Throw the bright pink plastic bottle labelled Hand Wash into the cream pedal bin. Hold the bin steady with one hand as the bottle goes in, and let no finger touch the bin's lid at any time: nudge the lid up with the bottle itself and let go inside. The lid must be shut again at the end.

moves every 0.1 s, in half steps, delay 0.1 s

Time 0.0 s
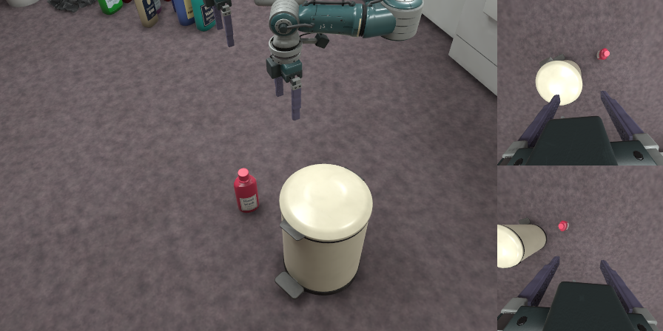C551 R463683514500600500462500593080e451630567 L503687444500600500462500593080e558630444

hold
R499502502497498501500 L504502498499500502500
R498506503496496502500 L511508493498498503500e498610508
R499510506494492503500 L514516492499494506500e502616517
R498512508494492503500 L519518491498492503500e507578520
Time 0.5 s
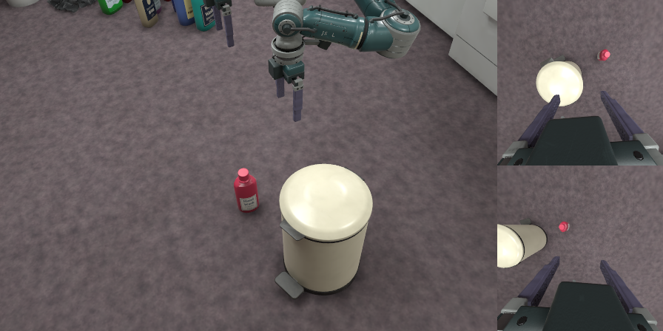C551 R463684514499600498461501592080e450630568 L504687443498600499462500592080e558641444

R499512506494492503500 L521516487498494503500e514550520
R499510506494492503500 L521516487496494502500e518534517
R499510506493492505500 L521516487495494504500e522528518
R497514510490490506500 L525520485496492507500e534528525
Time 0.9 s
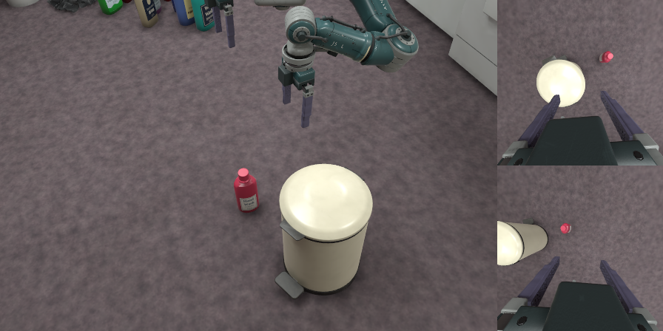C551 R463686516496600492455505589080e448632573 L508691440494600497457500590080e562655449

R496524514482482508500 L541536473495488513500e555536544
R495532520478474510500 L558548464493482517500e575536562
R496536523475470511500 L570554460490478517500e583526572
R496536523474470513500 L572552456490478517500e573524577
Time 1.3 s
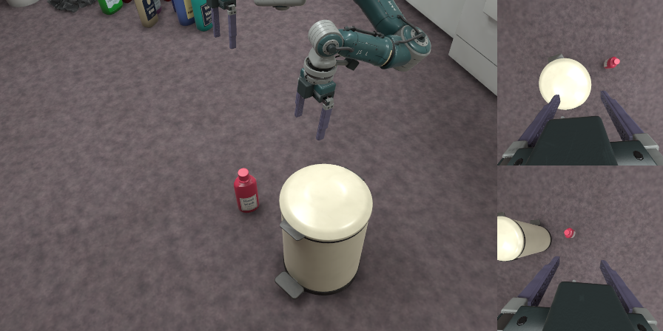C551 R462692519492597477441514579080e445636584 L518700434484598492447498585080e575661460

R496538523474470513500 L569552453489478519500e555530581
R496536523474472513500 L568552454489478519500
R496536523474472513500 L569556457489478519500
R498534524474470513500 L569554457491478520500
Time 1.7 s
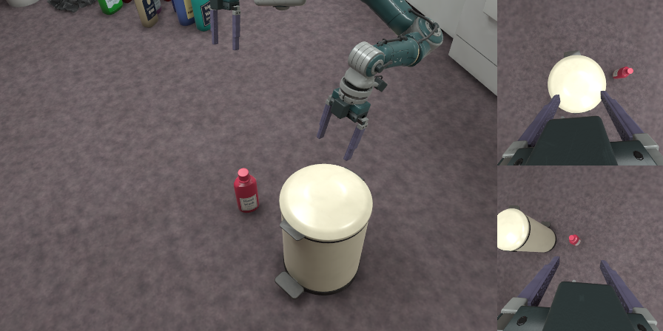C551 R461699523490590458425521563080e446643600 L532710425473595483436496576080e584667476

R498534524474470513500 L568554454491478520500
R496534523472470512500 L568554454491478520500
R496534523471472513500 L568554454489480519500
R498534524473472514500 L567554456489480519500
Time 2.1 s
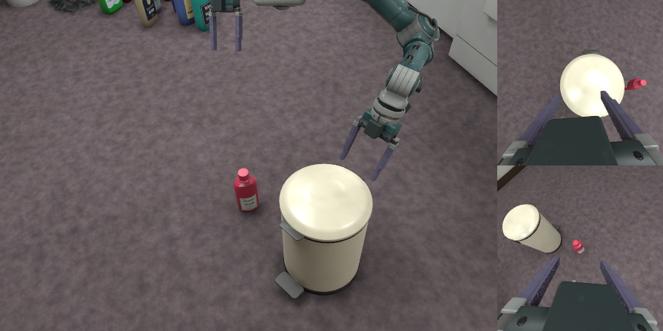C551 R460706528493580440412523541080e452648617 L547720416464589473426490567080e585672485

R500534523474470513500 L567554456489478519500
R500534523474470513500 L566552455491478520500
R498532524474470513500 L565552452491478520500
R499530525474472513500 L564550454492478518500
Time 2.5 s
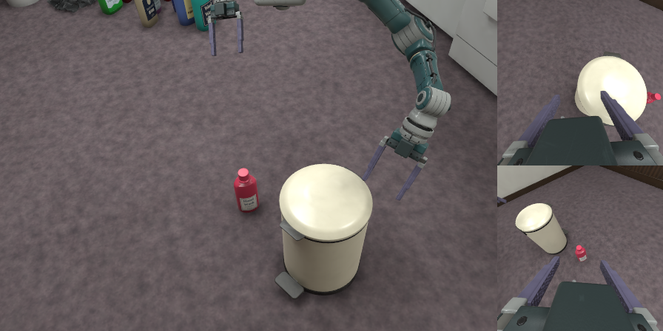C551 R460712532499569428404521521080e457649626 L559730408457583463420484558080e583674486

R500526521475476511500 L559544458491480516500
R499524518478480510500 L552540463492484514500
R499518513484484507500 L538530471494488510500
L516514484497492505500
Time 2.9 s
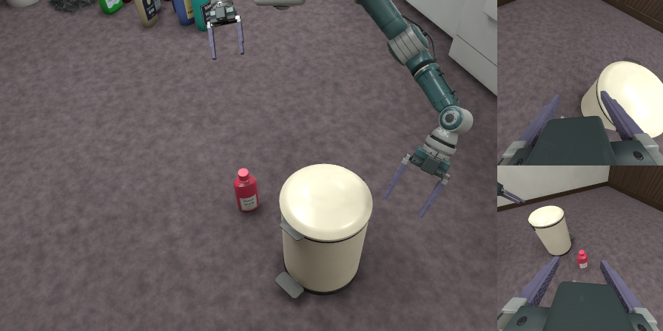C551 R460718537508556418401515501080e458647628 L572739400453575453415477548080e577674475

hold
hold
R500500500500500500500
R500500500
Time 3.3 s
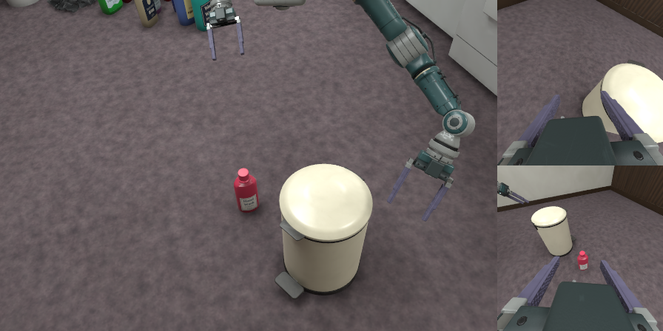C551 R460718537509555417401514499080e457647628 L572739400454574452415477547080e577674475

hold
L498502499
R500506500e500506500 L498506499e498506499
R500514500e500516500 L500514500e500516500
R500526500e500528500 L500526500e500528500
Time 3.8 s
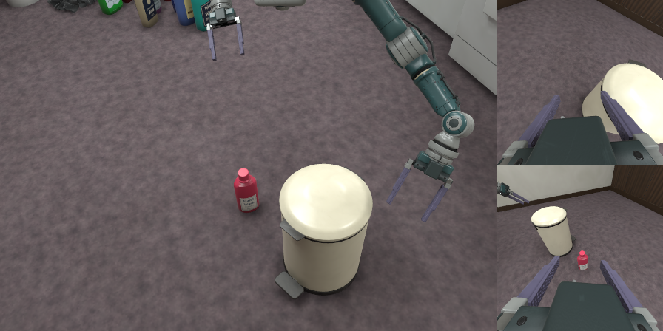C551 R460719537509556417401514499080e457648628 L572740400454574452415477547080e577674475

R500538500e500538500 L500538500e501536498
R500548500e499546497 L500548500e497542494
R500554500e499552497 L500554500e494542490
R500550500e501548498 L500550500e495542493
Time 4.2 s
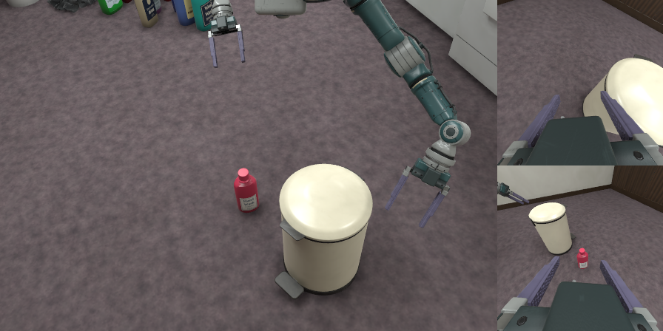C551 R460729537509555417401514499080e457657627 L572750400454574452415477547080e576683474

R500546500e500544500 L500544500e499540497
R500538500e500540500 L500540500e502540501
R500542500e500542500 L500542500e501542498
R500542500e500542500 L500542500e500544500
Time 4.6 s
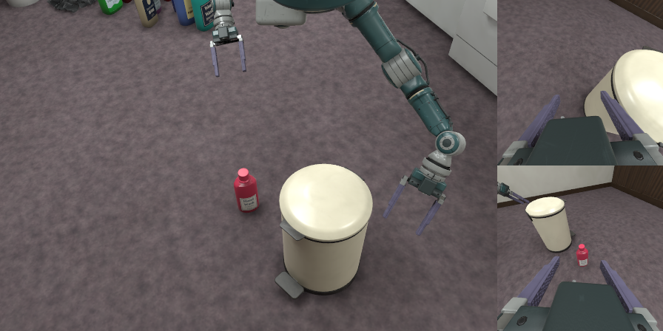C551 R460736537509555417401514499080e457664627 L572757400454574452415477547080e576689473

R500540500e500540500 L500540500e502544501
R500542500e500542500 L500542500e500544500
R500542500e500542500 L500544500e501542498
R500540500e500542500 L500540500e500542500
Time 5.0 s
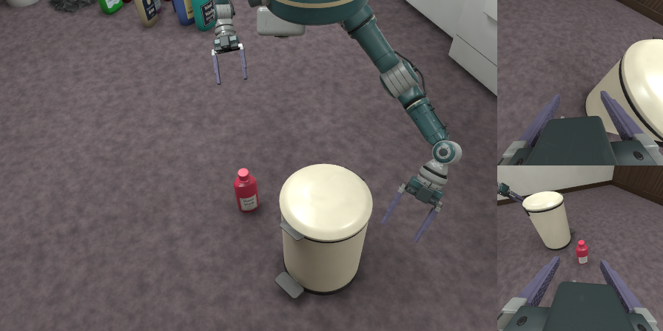C551 R460746537509555417401514499080e457674627 L572767400454574452415477547080e576699473

R500542500e500542500 L500542500e501542498
R500542500e500542500 L500540500e500542500
R500544500e500542500 L500544500e501542498
R500542500e500542500 L500542500e500544500
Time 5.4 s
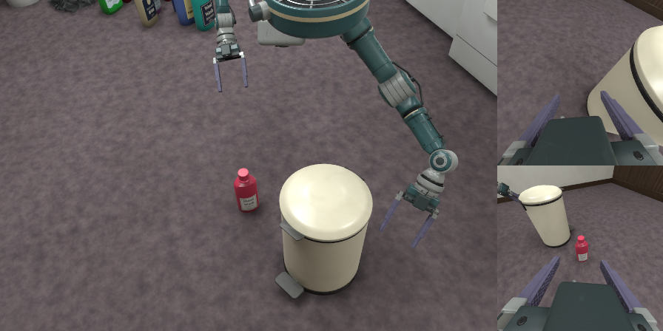C551 R460754537509555417401514499080e457683627 L572775400454574452415477547080e576708473

R500542500e500542500 L500542500e500542500
R500538500e500540500 L500540500e502542501
R500540500e500542500 L500542500e501542498
R500542500e500542500 L500542500e500544500
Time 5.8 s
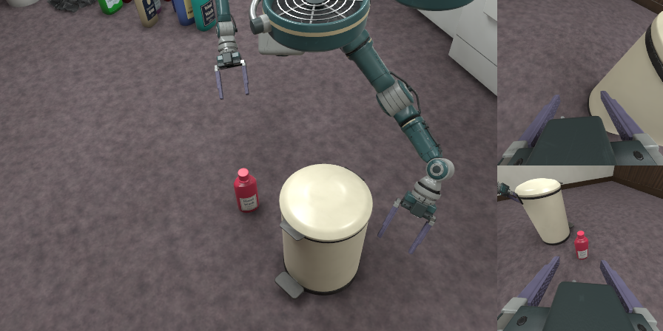C551 R460761537509555417401514499080e457689627 L572783400454574452415477547080e576714473

R500542500e500542500 L500540500e500542500
R500536500e499538502 L500536500e502542504
R500528500e500532504 L500528500e508542510
R500516500 L500516500e507528509
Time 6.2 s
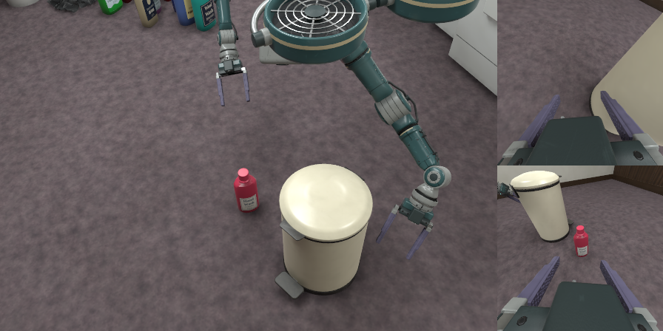C551 R460770537509555417401514499080e457699628 L572791399454574452415477547080e577725474

hold
hold
hold
hold
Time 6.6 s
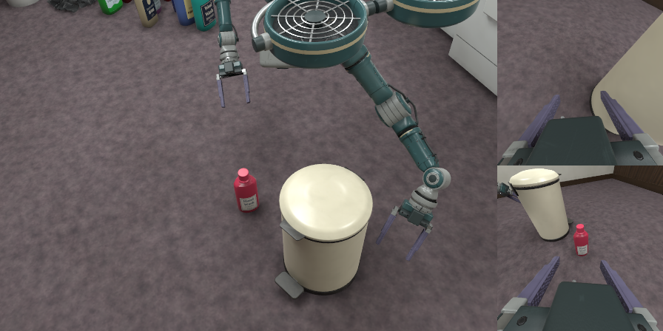C551 R460770537509556417401514499080e457699628 L572792400454574452415477547080e577726475

hold
L481512493
L462520485
L452522483
L456518488
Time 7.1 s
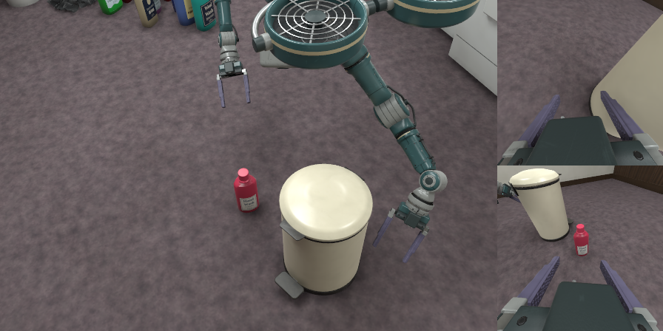C551 R461771537509556417401514499080e457699628 L568793398454574452415477547080e575727474

L466514499
L476508509
L480504518
L480502523
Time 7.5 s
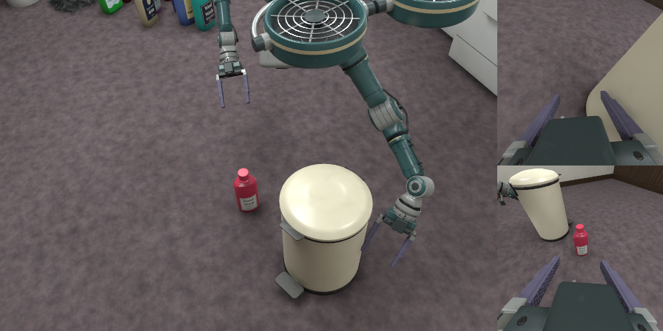C551 R460770537509555417401514499080e457699628 L561796397454574451414478547079e572730476

L472502532501502503500
L462504541
L458504540
L462504533
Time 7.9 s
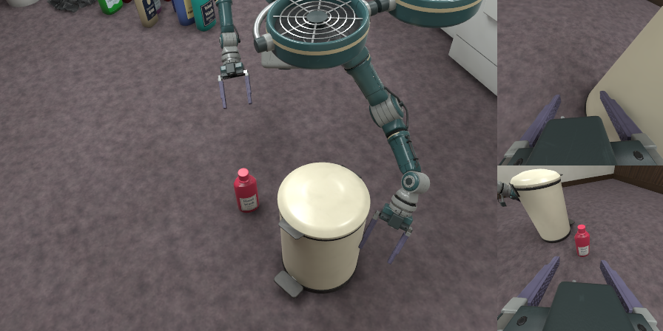C551 R462771537509555417401515499080e457699628 L558796401455574450414479546078e573733484

L469504526
L476502521
L481502517
hold
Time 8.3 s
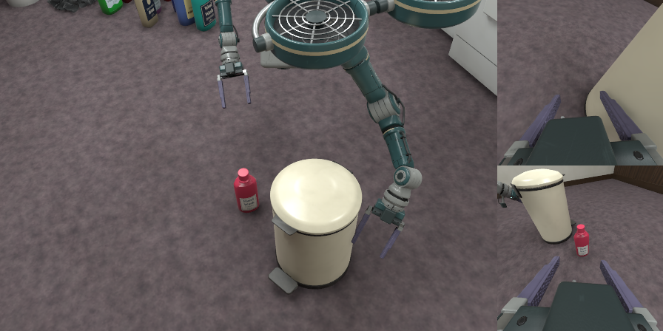C551 R461771536509555417401515499080e457700628 L556796404455574450414479546078e573734487

L481504512
hold
hold
Le507496500
Le518488497
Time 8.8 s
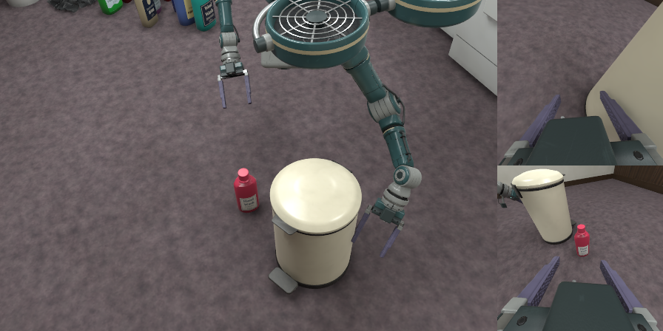C551 R462771536509555417401515499080e457700628 L555796405455574450414479546077e573734487

Le526480495
Le530476492
L479504513
L474504517
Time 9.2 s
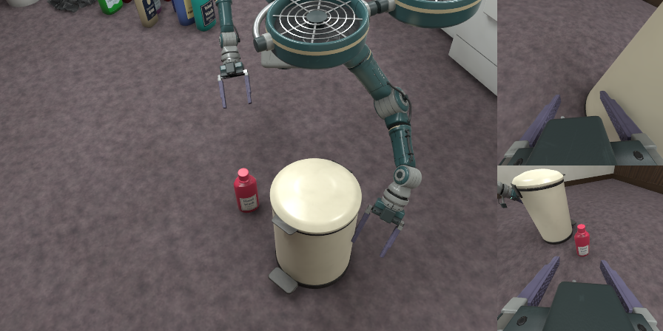C551 R462771536509555417401515499080e457700628 L555796405455574450414479546077e578731487

R489498507 L472504521
hold
L499502513
L532502512
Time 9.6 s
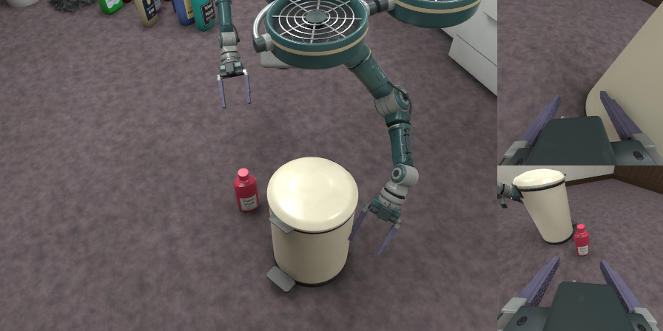C551 R461771537509555417401515499080e457699628 L554796406454574451414478546079e579731488

L556502523502504501500
L560502540501508498500
L550500562500512496500
L531498585500516493500
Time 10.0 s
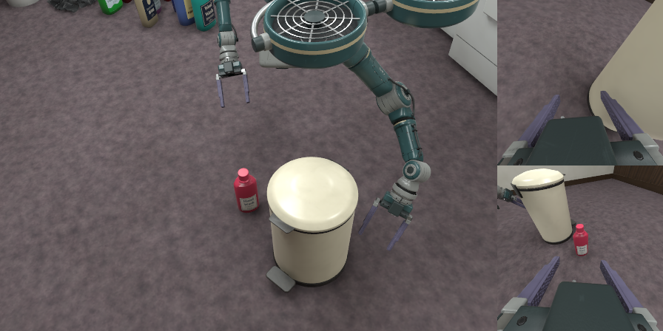C551 R461770537509555417401514499080e457699628 L564796414452575454416478550080e582729491

L511500604499518490500e527484585
L493502612501520491500
L474502608500522493500
L455500601500522493500
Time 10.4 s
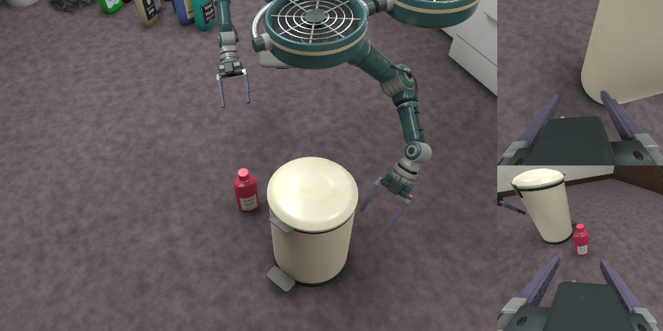C551 R460770537509556417401514499080e457699628 L565796432452577459421483560080e586726504

L439500592500522493500
L430500589501522491500
L422500586501524491500
L418498584501524491500e490484550
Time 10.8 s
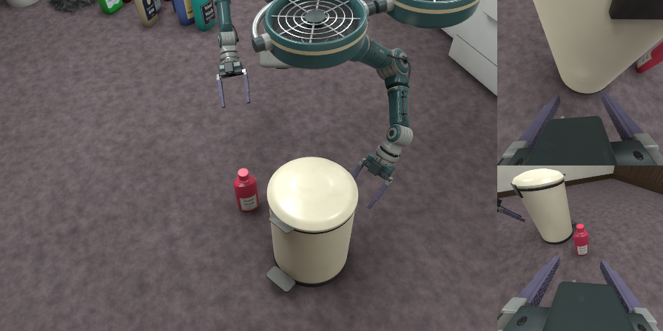C551 R460770537509556417401514499080e457699628 L551796453452581466432489572080e584722523

L416496581501524491500e500476535
L414490575501524491500e508476518
L410486570501526491500e508482510
L409484569501526491500e501494505
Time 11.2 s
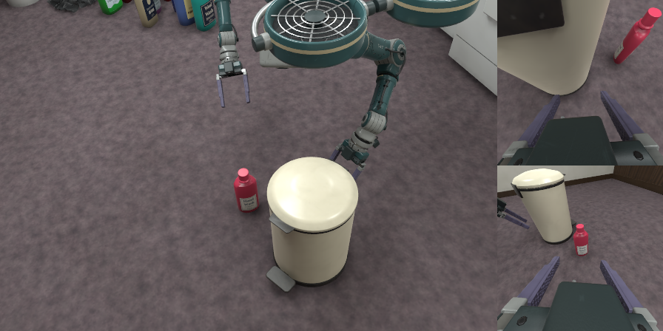C551 R460771537509556417401514499080e457699628 L534794469453584474444493583080e584718528

L405484563500524493500e494510499
L402484552500522493500e484528488
L397484533500520493500e467550481
L394482515500518493500e454564464
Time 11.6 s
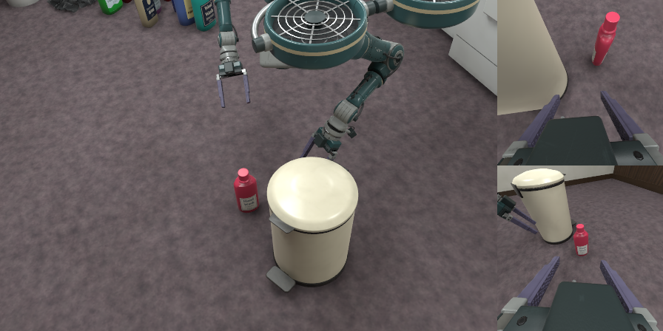C551 R460770538509556417401514499080e457699628 L514791480454587481457497590080e581723527

L392482502500516493500e436574458
L390480498500516493500
L388482497500514496500
L385482498500514496500
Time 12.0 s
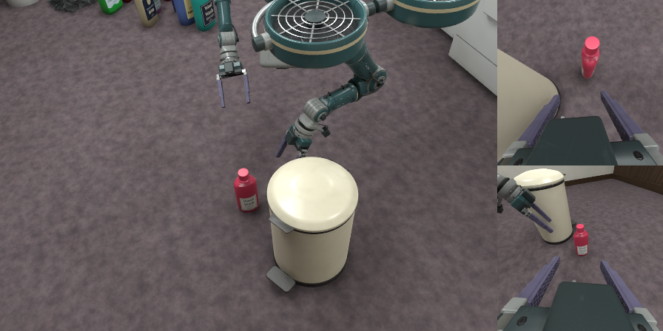C551 R460770537509555417401514499080e457700628 L493787480456589486467499594080e565738519

L387482499500514496500
L387480499499514495500
L413484498500512496500
L453490498
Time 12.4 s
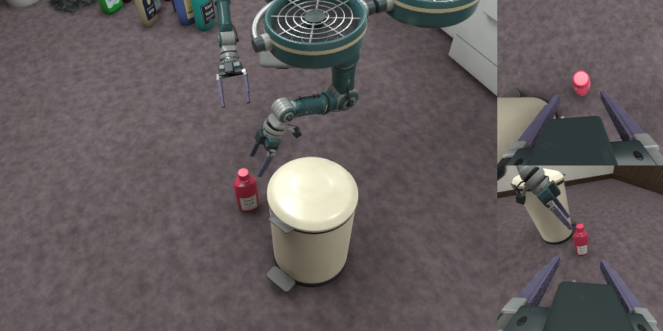C551 R460770537508556417401514499080e457700628 L471784479459590489475500597080e544744511

L488498500500502500500
L503500502
hold
L500506500
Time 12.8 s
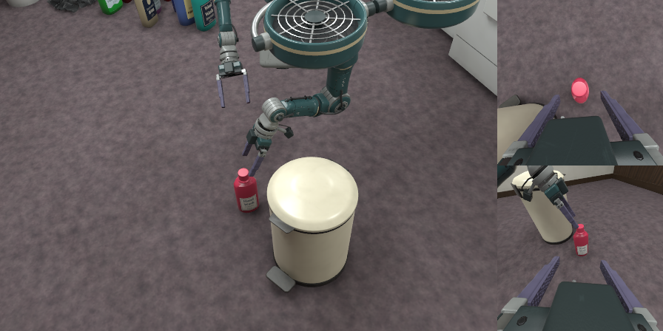C551 R461771537509556417401514499080e457699628 L470784479459591490476500597080e542745510

L497538498
L497572498
L496588500
L491584499
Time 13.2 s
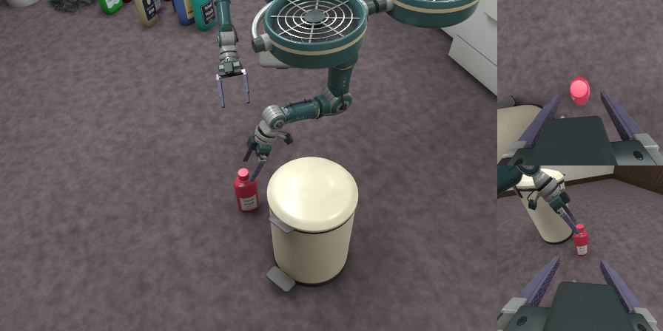C551 R460770537509556417401514499080e457699628 L469793479459591490476500597080e543745510

L486574496
L481564493
L479552492
L482540494
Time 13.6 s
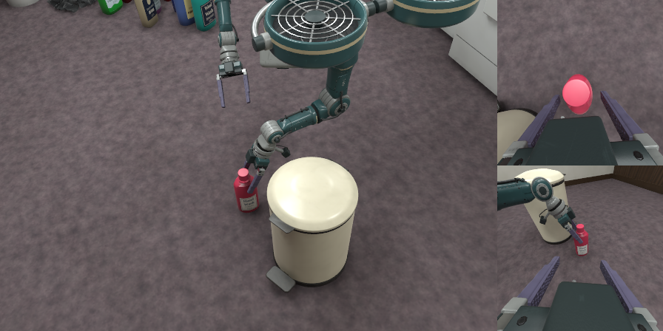C551 R460770537509556417401514499080e457699628 L466809478459590490476500597080e540745507

L489522498
L497508501
hold
hold
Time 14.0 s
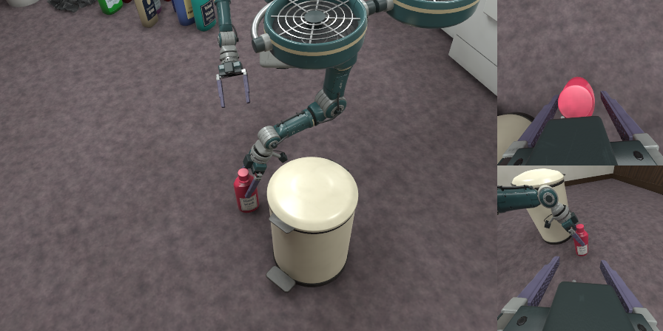C551 R460770537509556417401514499080e457699628 L464812478459590490476500597080e538745506

hold
L500500500501500498460
L500500500501500498460
L500500500500500500460
L500500500500500500460
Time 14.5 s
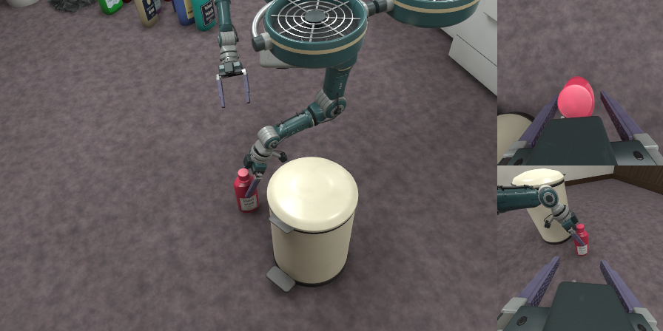C551 R460770537509555417401514499080e457699628 L464812478459591490476500597075e538745506

L500500500500500500460
L500500500502500501460
L500500500500500500490
L499500502500500500490
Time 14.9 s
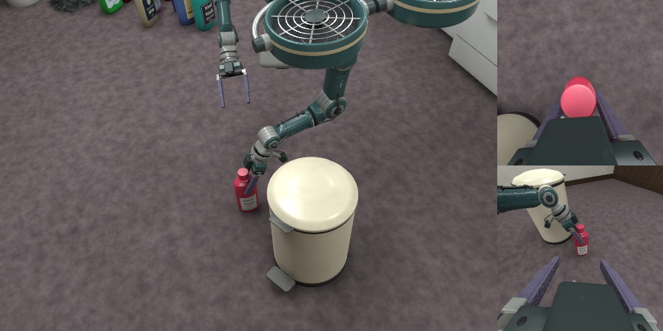C551 R460770537509555417401514499080e457699628 L464812478459591490476500597054e538745506

L499484502500500500490
L499456497500498500500
L495432485496494500500e496498514
L491426472489490498500e486498515
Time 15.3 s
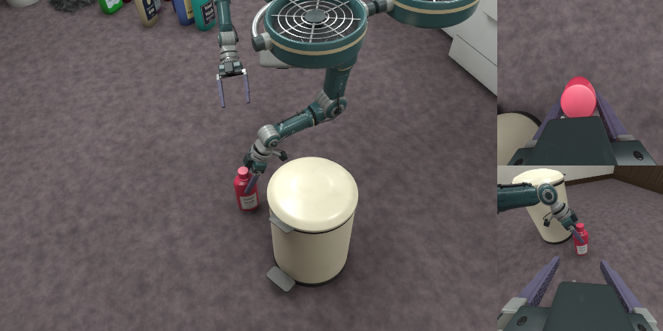C551 R460771537509556417401514499080e457699628 L465808478460591490476500597054e539745507

L489432456483486497500
L486438441478480494500
L486442434476476493500
L486442429475474492500
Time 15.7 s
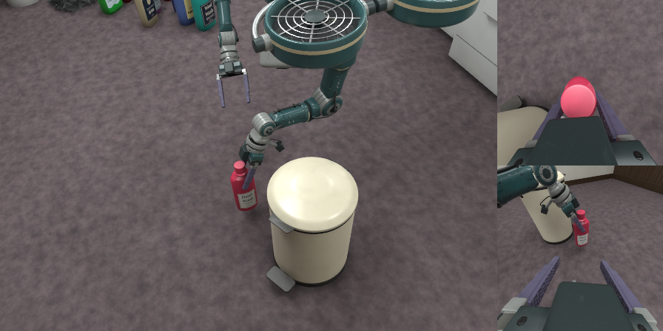C551 R460770537509556417401514499080e457699628 L463794469466590475465512593054e532744508

R515500479497496501500 L487444427475474492500
R542502444494492503500 L489448428474474494500
R565502413490488506500 L490448429474474494500
R574500402487488506500 L493446429475474492500
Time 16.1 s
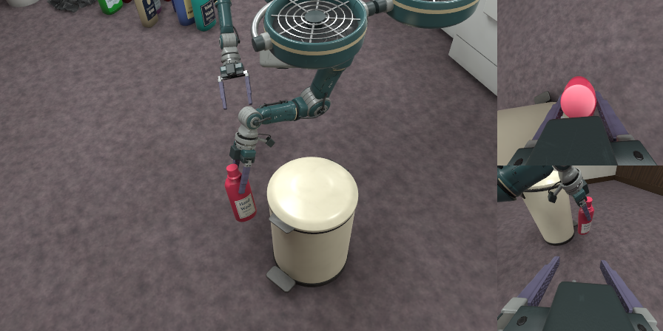C551 R464771533510554417401513496080e458704626 L461785457476587456452528583054e525743506

R577500399487488506500 L496442428475474492500
R574500402488488505500 L500440428475474492500
R573500403489486507500 L505440429475474492500
R573500403487486506500 L506440430475474492500
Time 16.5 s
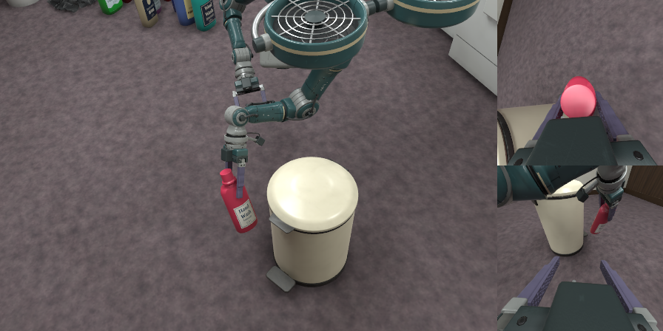C551 R479771514516548413401509487080e462721616 L460774443490579439440544567054e516739501

R574500402487486506500 L509438429475476492500
R576500401488488505500 L509436429473476491500
R572498401490488506500 L509438429475474492500
R562494402493490505500 L509440433475476492500
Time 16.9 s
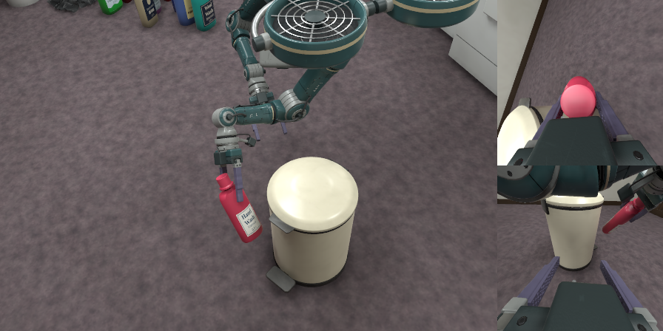C551 R495771492523540411403503476080e469734595 L462761427509565425433560543054e506732492

R550490399495492504500 L509442438479480492500
R540486400 L509444445482484494500
R532484405 L508458458489488496500
R527486414499500502500
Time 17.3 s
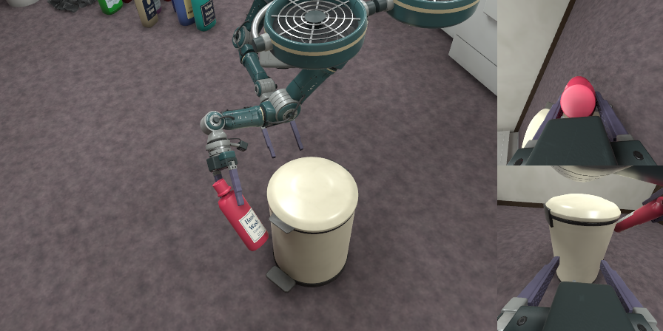C551 R505769472526538411404501472080e475734575 L464750415523554419430567525054e500725485

R520492430 L501494494
R514498453 L499498502
R508500467
R504500477 L497498501497500498500
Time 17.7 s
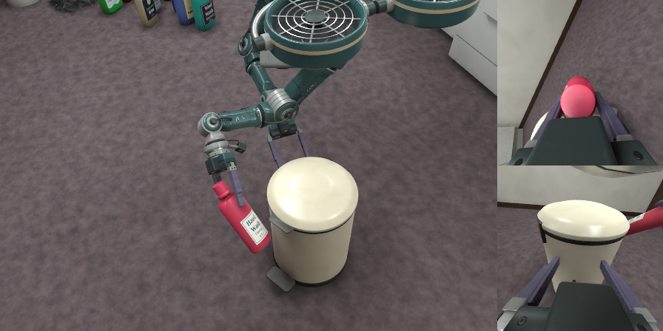C551 R509767460526537411404500472080e479731564 L465749414524553419430568524054e500725485

R503498483
R501500491
hold
hold
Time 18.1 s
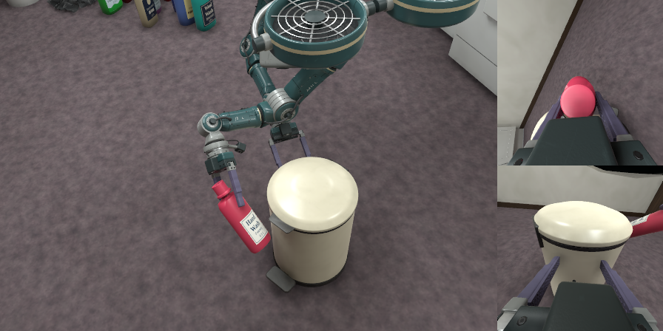C551 R509767457526537411404500472080e480730562 L464749414524552418431568523054e500725485

hold
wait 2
R498500496 L499496497
hold
L499496497
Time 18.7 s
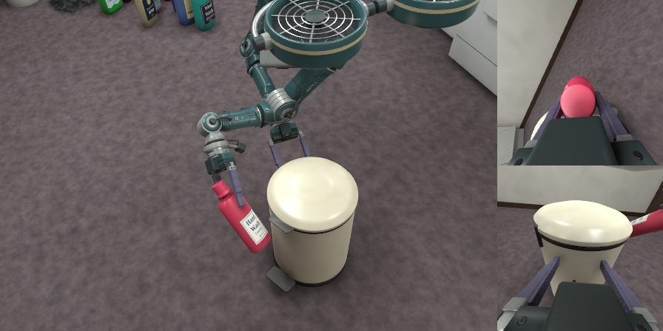C551 R509767457526538411404500472080e480730562 L464749414524552418431568523054e500725485

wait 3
R500500496
hold
R500500496
R500498496
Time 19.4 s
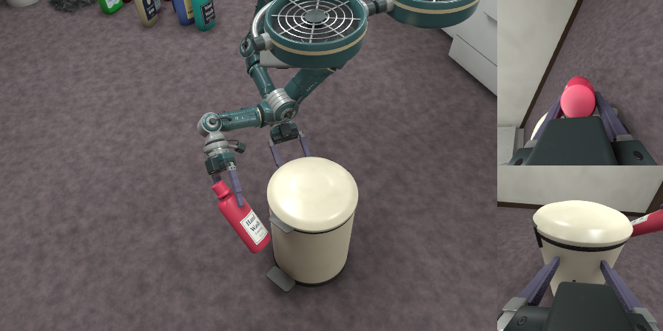C551 R509767456526538411404500472080e480730561 L464749414524552418431568523054e500725485

hold
hold
R499500495
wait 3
L503474495505504491500
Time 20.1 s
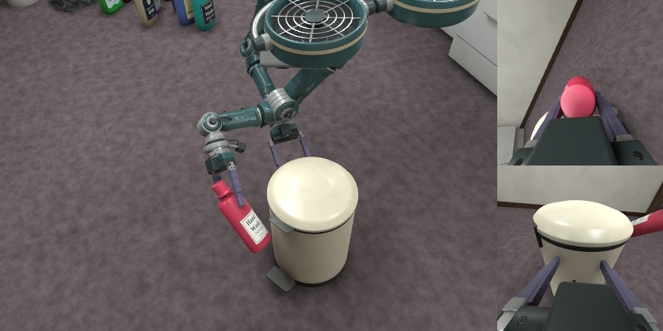C551 R509767456526538411404500472080e480729561 L464749414524552418431568523054e500725485

R500498493 L506454494512508484500
L508444491515508483500
L508450491512508484500
L510452492512508484500
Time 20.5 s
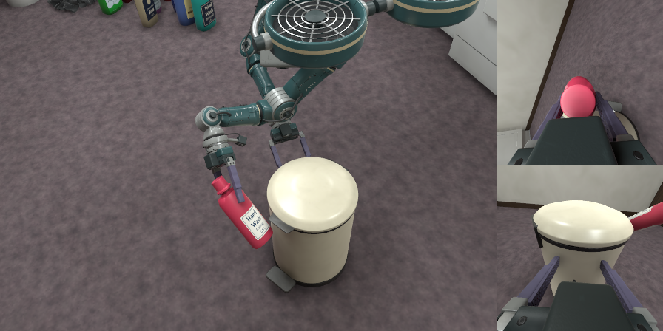C551 R509767456526538411404500472080e480729561 L465743414526557422437571531054e499723483

L511454493514508485500
L520456493515506483500
L527458497516508484500
L533462503516508484500e493488500
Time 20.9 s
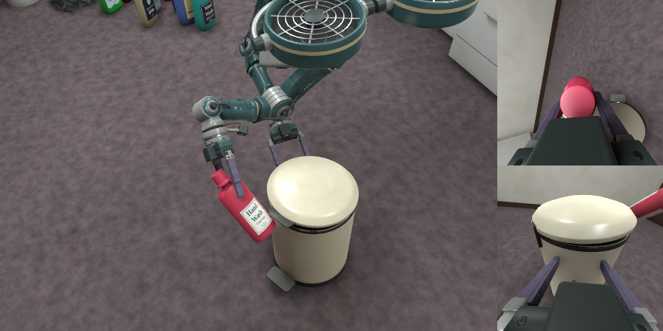C551 R509767456526538411404500472080e480729561 L467734413526562426446573542054e497719480

L537464508517508487500e490490508
L539470516520508486500e489492515
L538476522521510484500e489494515
L535488527522508483500e487494518
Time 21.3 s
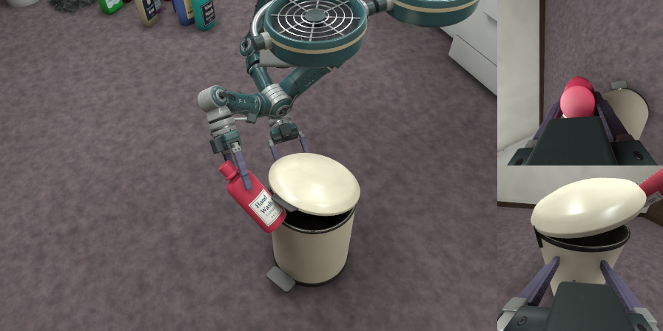C551 R509767456526538411404500472080e480729561 L474728415527570434455570556054e496717481

L529500529524506482500e487492518
L522512529528506484500e485486514
L515516525531506486500e484480512
L510518518531508490500e485478505
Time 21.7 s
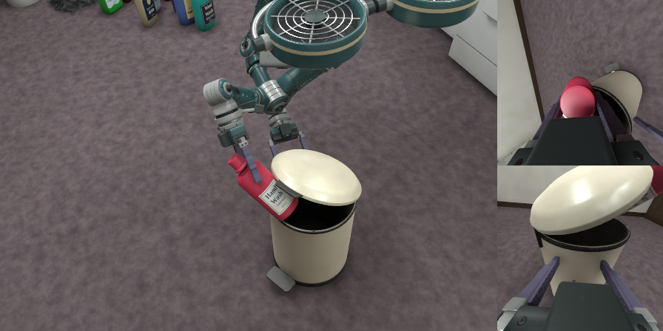C551 R509767456526538411404500472080e480729561 L480729422531579447467561572054e492714485

L508516514531510495500e487478502
L508514510532512498500e488476500
L507512509531514499500e488474500
L507510509528514500500e489476498
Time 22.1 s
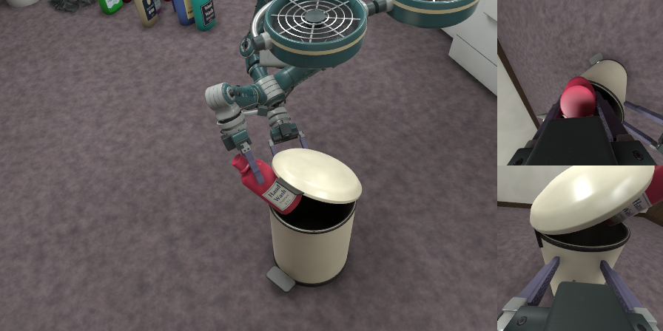C551 R509767456526538411404500472080e480729561 L482733426531588465474544586054e490710485

L506506506524514502500e492478498
L504502500515508502500e495484497
L504498498507504500500
L502496497
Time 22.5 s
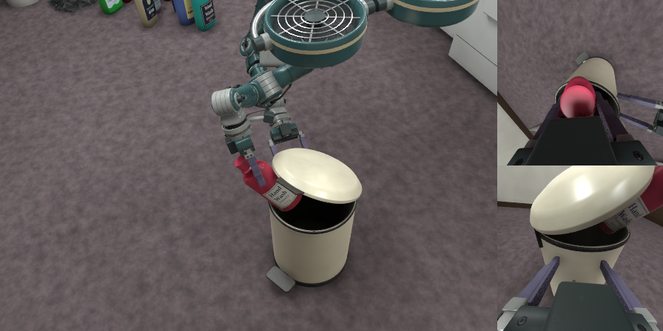C551 R509767456526538411404500472080e480729561 L483735427526593476480530593054e489707484

hold
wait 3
L502494492
hold
hold
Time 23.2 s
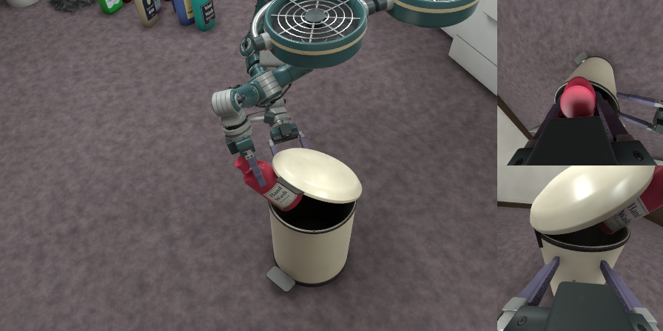C551 R509767456526538411404500472080e480729561 L483735427527593476480529594054e489707484

L500496496
hold
hold
L500498496500500500516
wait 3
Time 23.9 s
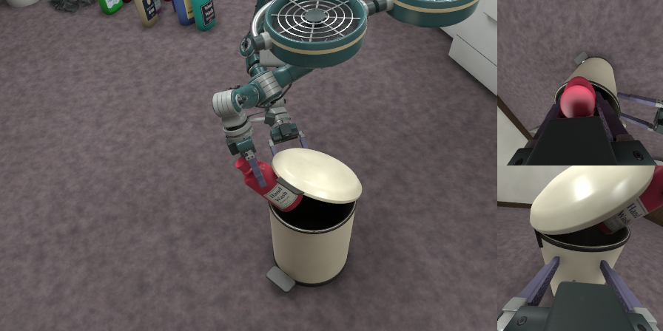C551 R509767456526538411404500472080e480729561 L483735427526594476480529594054e489707484

hold
hold
L500500496
hold
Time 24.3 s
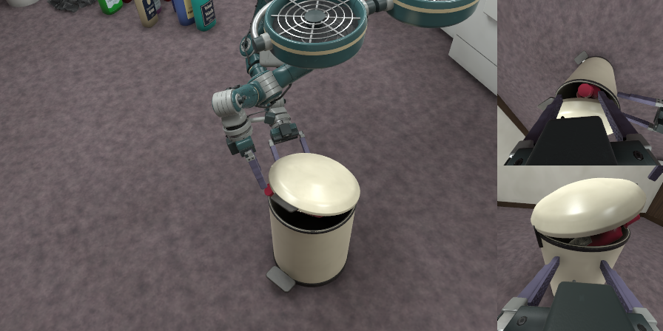C551 R509767456526538411404500472080e480729561 L484735427527593476480529594070e489706484

hold
hold
hold
hold
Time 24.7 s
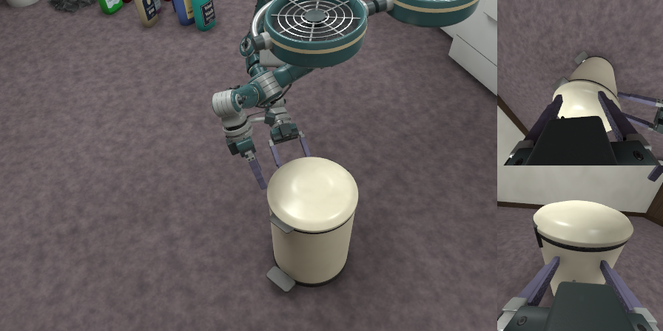C551 R509767456526538411404500472080e480729561 L484735427527593476480529594070e489707484

L499498497
hold
L499500497
L499500497
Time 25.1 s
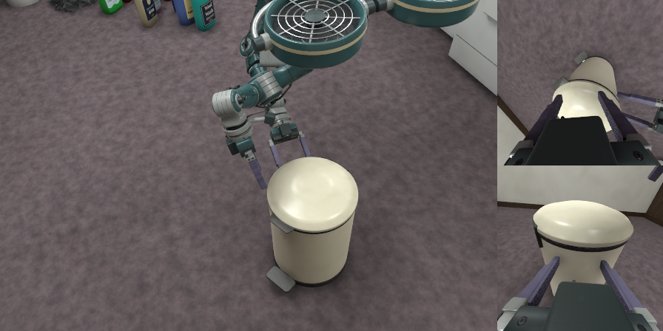C551 R509767456526538411404500472080e480729561 L484735427527593476480529594070e489707484

hold
hold
hold
hold
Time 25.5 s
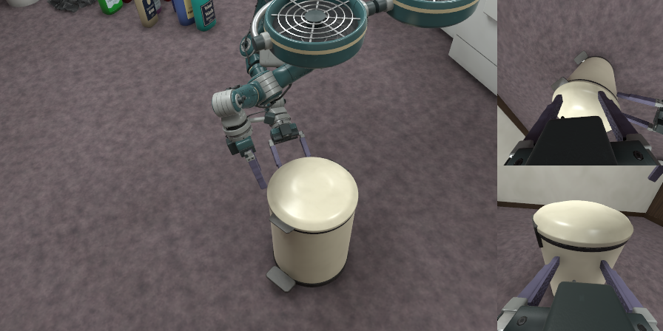C551 R509767456526538411404500472080e480729561 L483735427527593476480529594070e489707484

R493502519 L474492505500500500510e487478514
R485504545 L446486517e478458522
R479508564 L427484527e479450520
R478508569 L430486529e486454508
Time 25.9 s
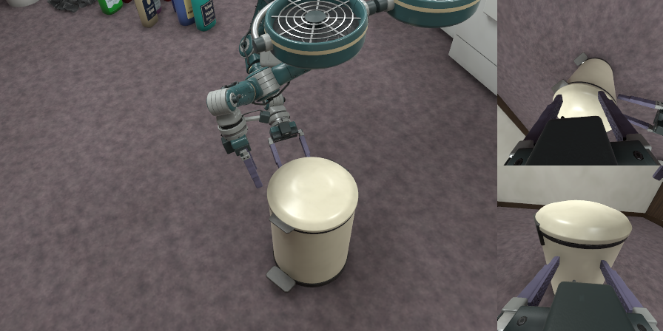C551 R509768460526537411404500472080e478732566 L479734428527593476480529594070e487703486

R481508568 L457492519
R485506558 L484496507
R491504534
R499502513
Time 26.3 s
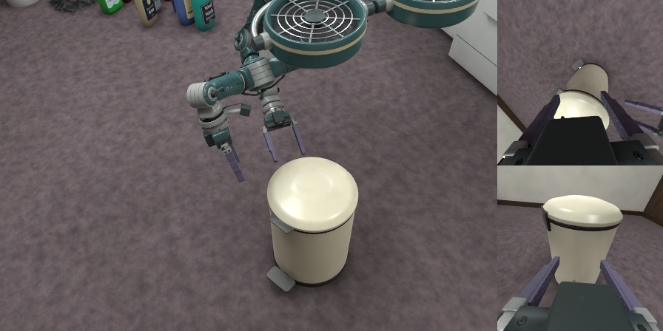C551 R504769474525538411404499472080e474735580 L469732432527593476480529594080e485696487

hold
hold
hold
hold
hold
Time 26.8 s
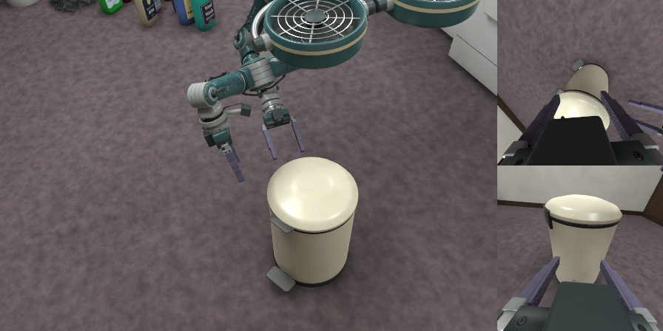C551 R504769475526538411404500472080e474735581 L469732432527593476480529594080e485697487

L499502502
R500500500
L499502502
hold
hold
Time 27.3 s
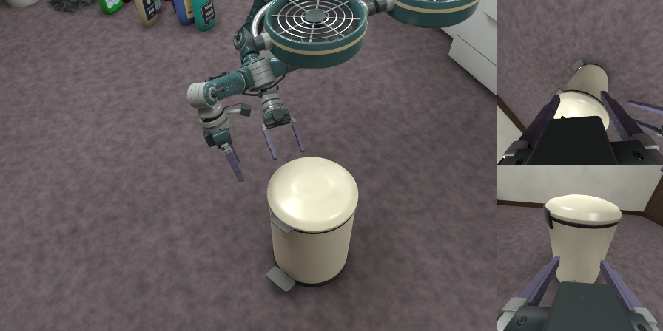C551 R504769475526538411404500472080e474735581 L469732432527593476480529594080e485697487

hold
hold
hold
hold
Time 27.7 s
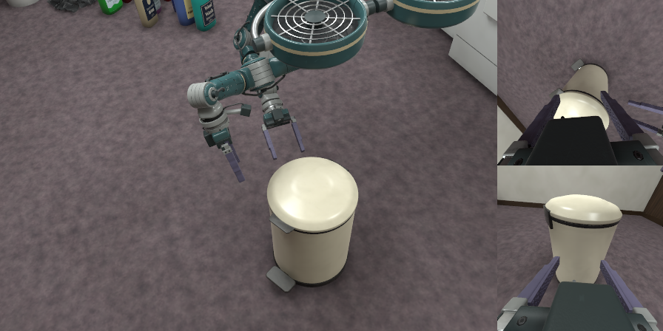C551 R504769475526538411404500472080e474735581 L469732432527593476480529594080e485697487

hold
hold
hold
hold
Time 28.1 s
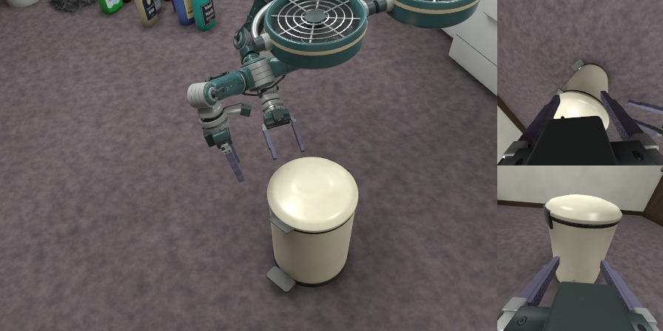C551 R504769475526538411404500472080e474735581 L469732432527593476480529594080e485697487

done
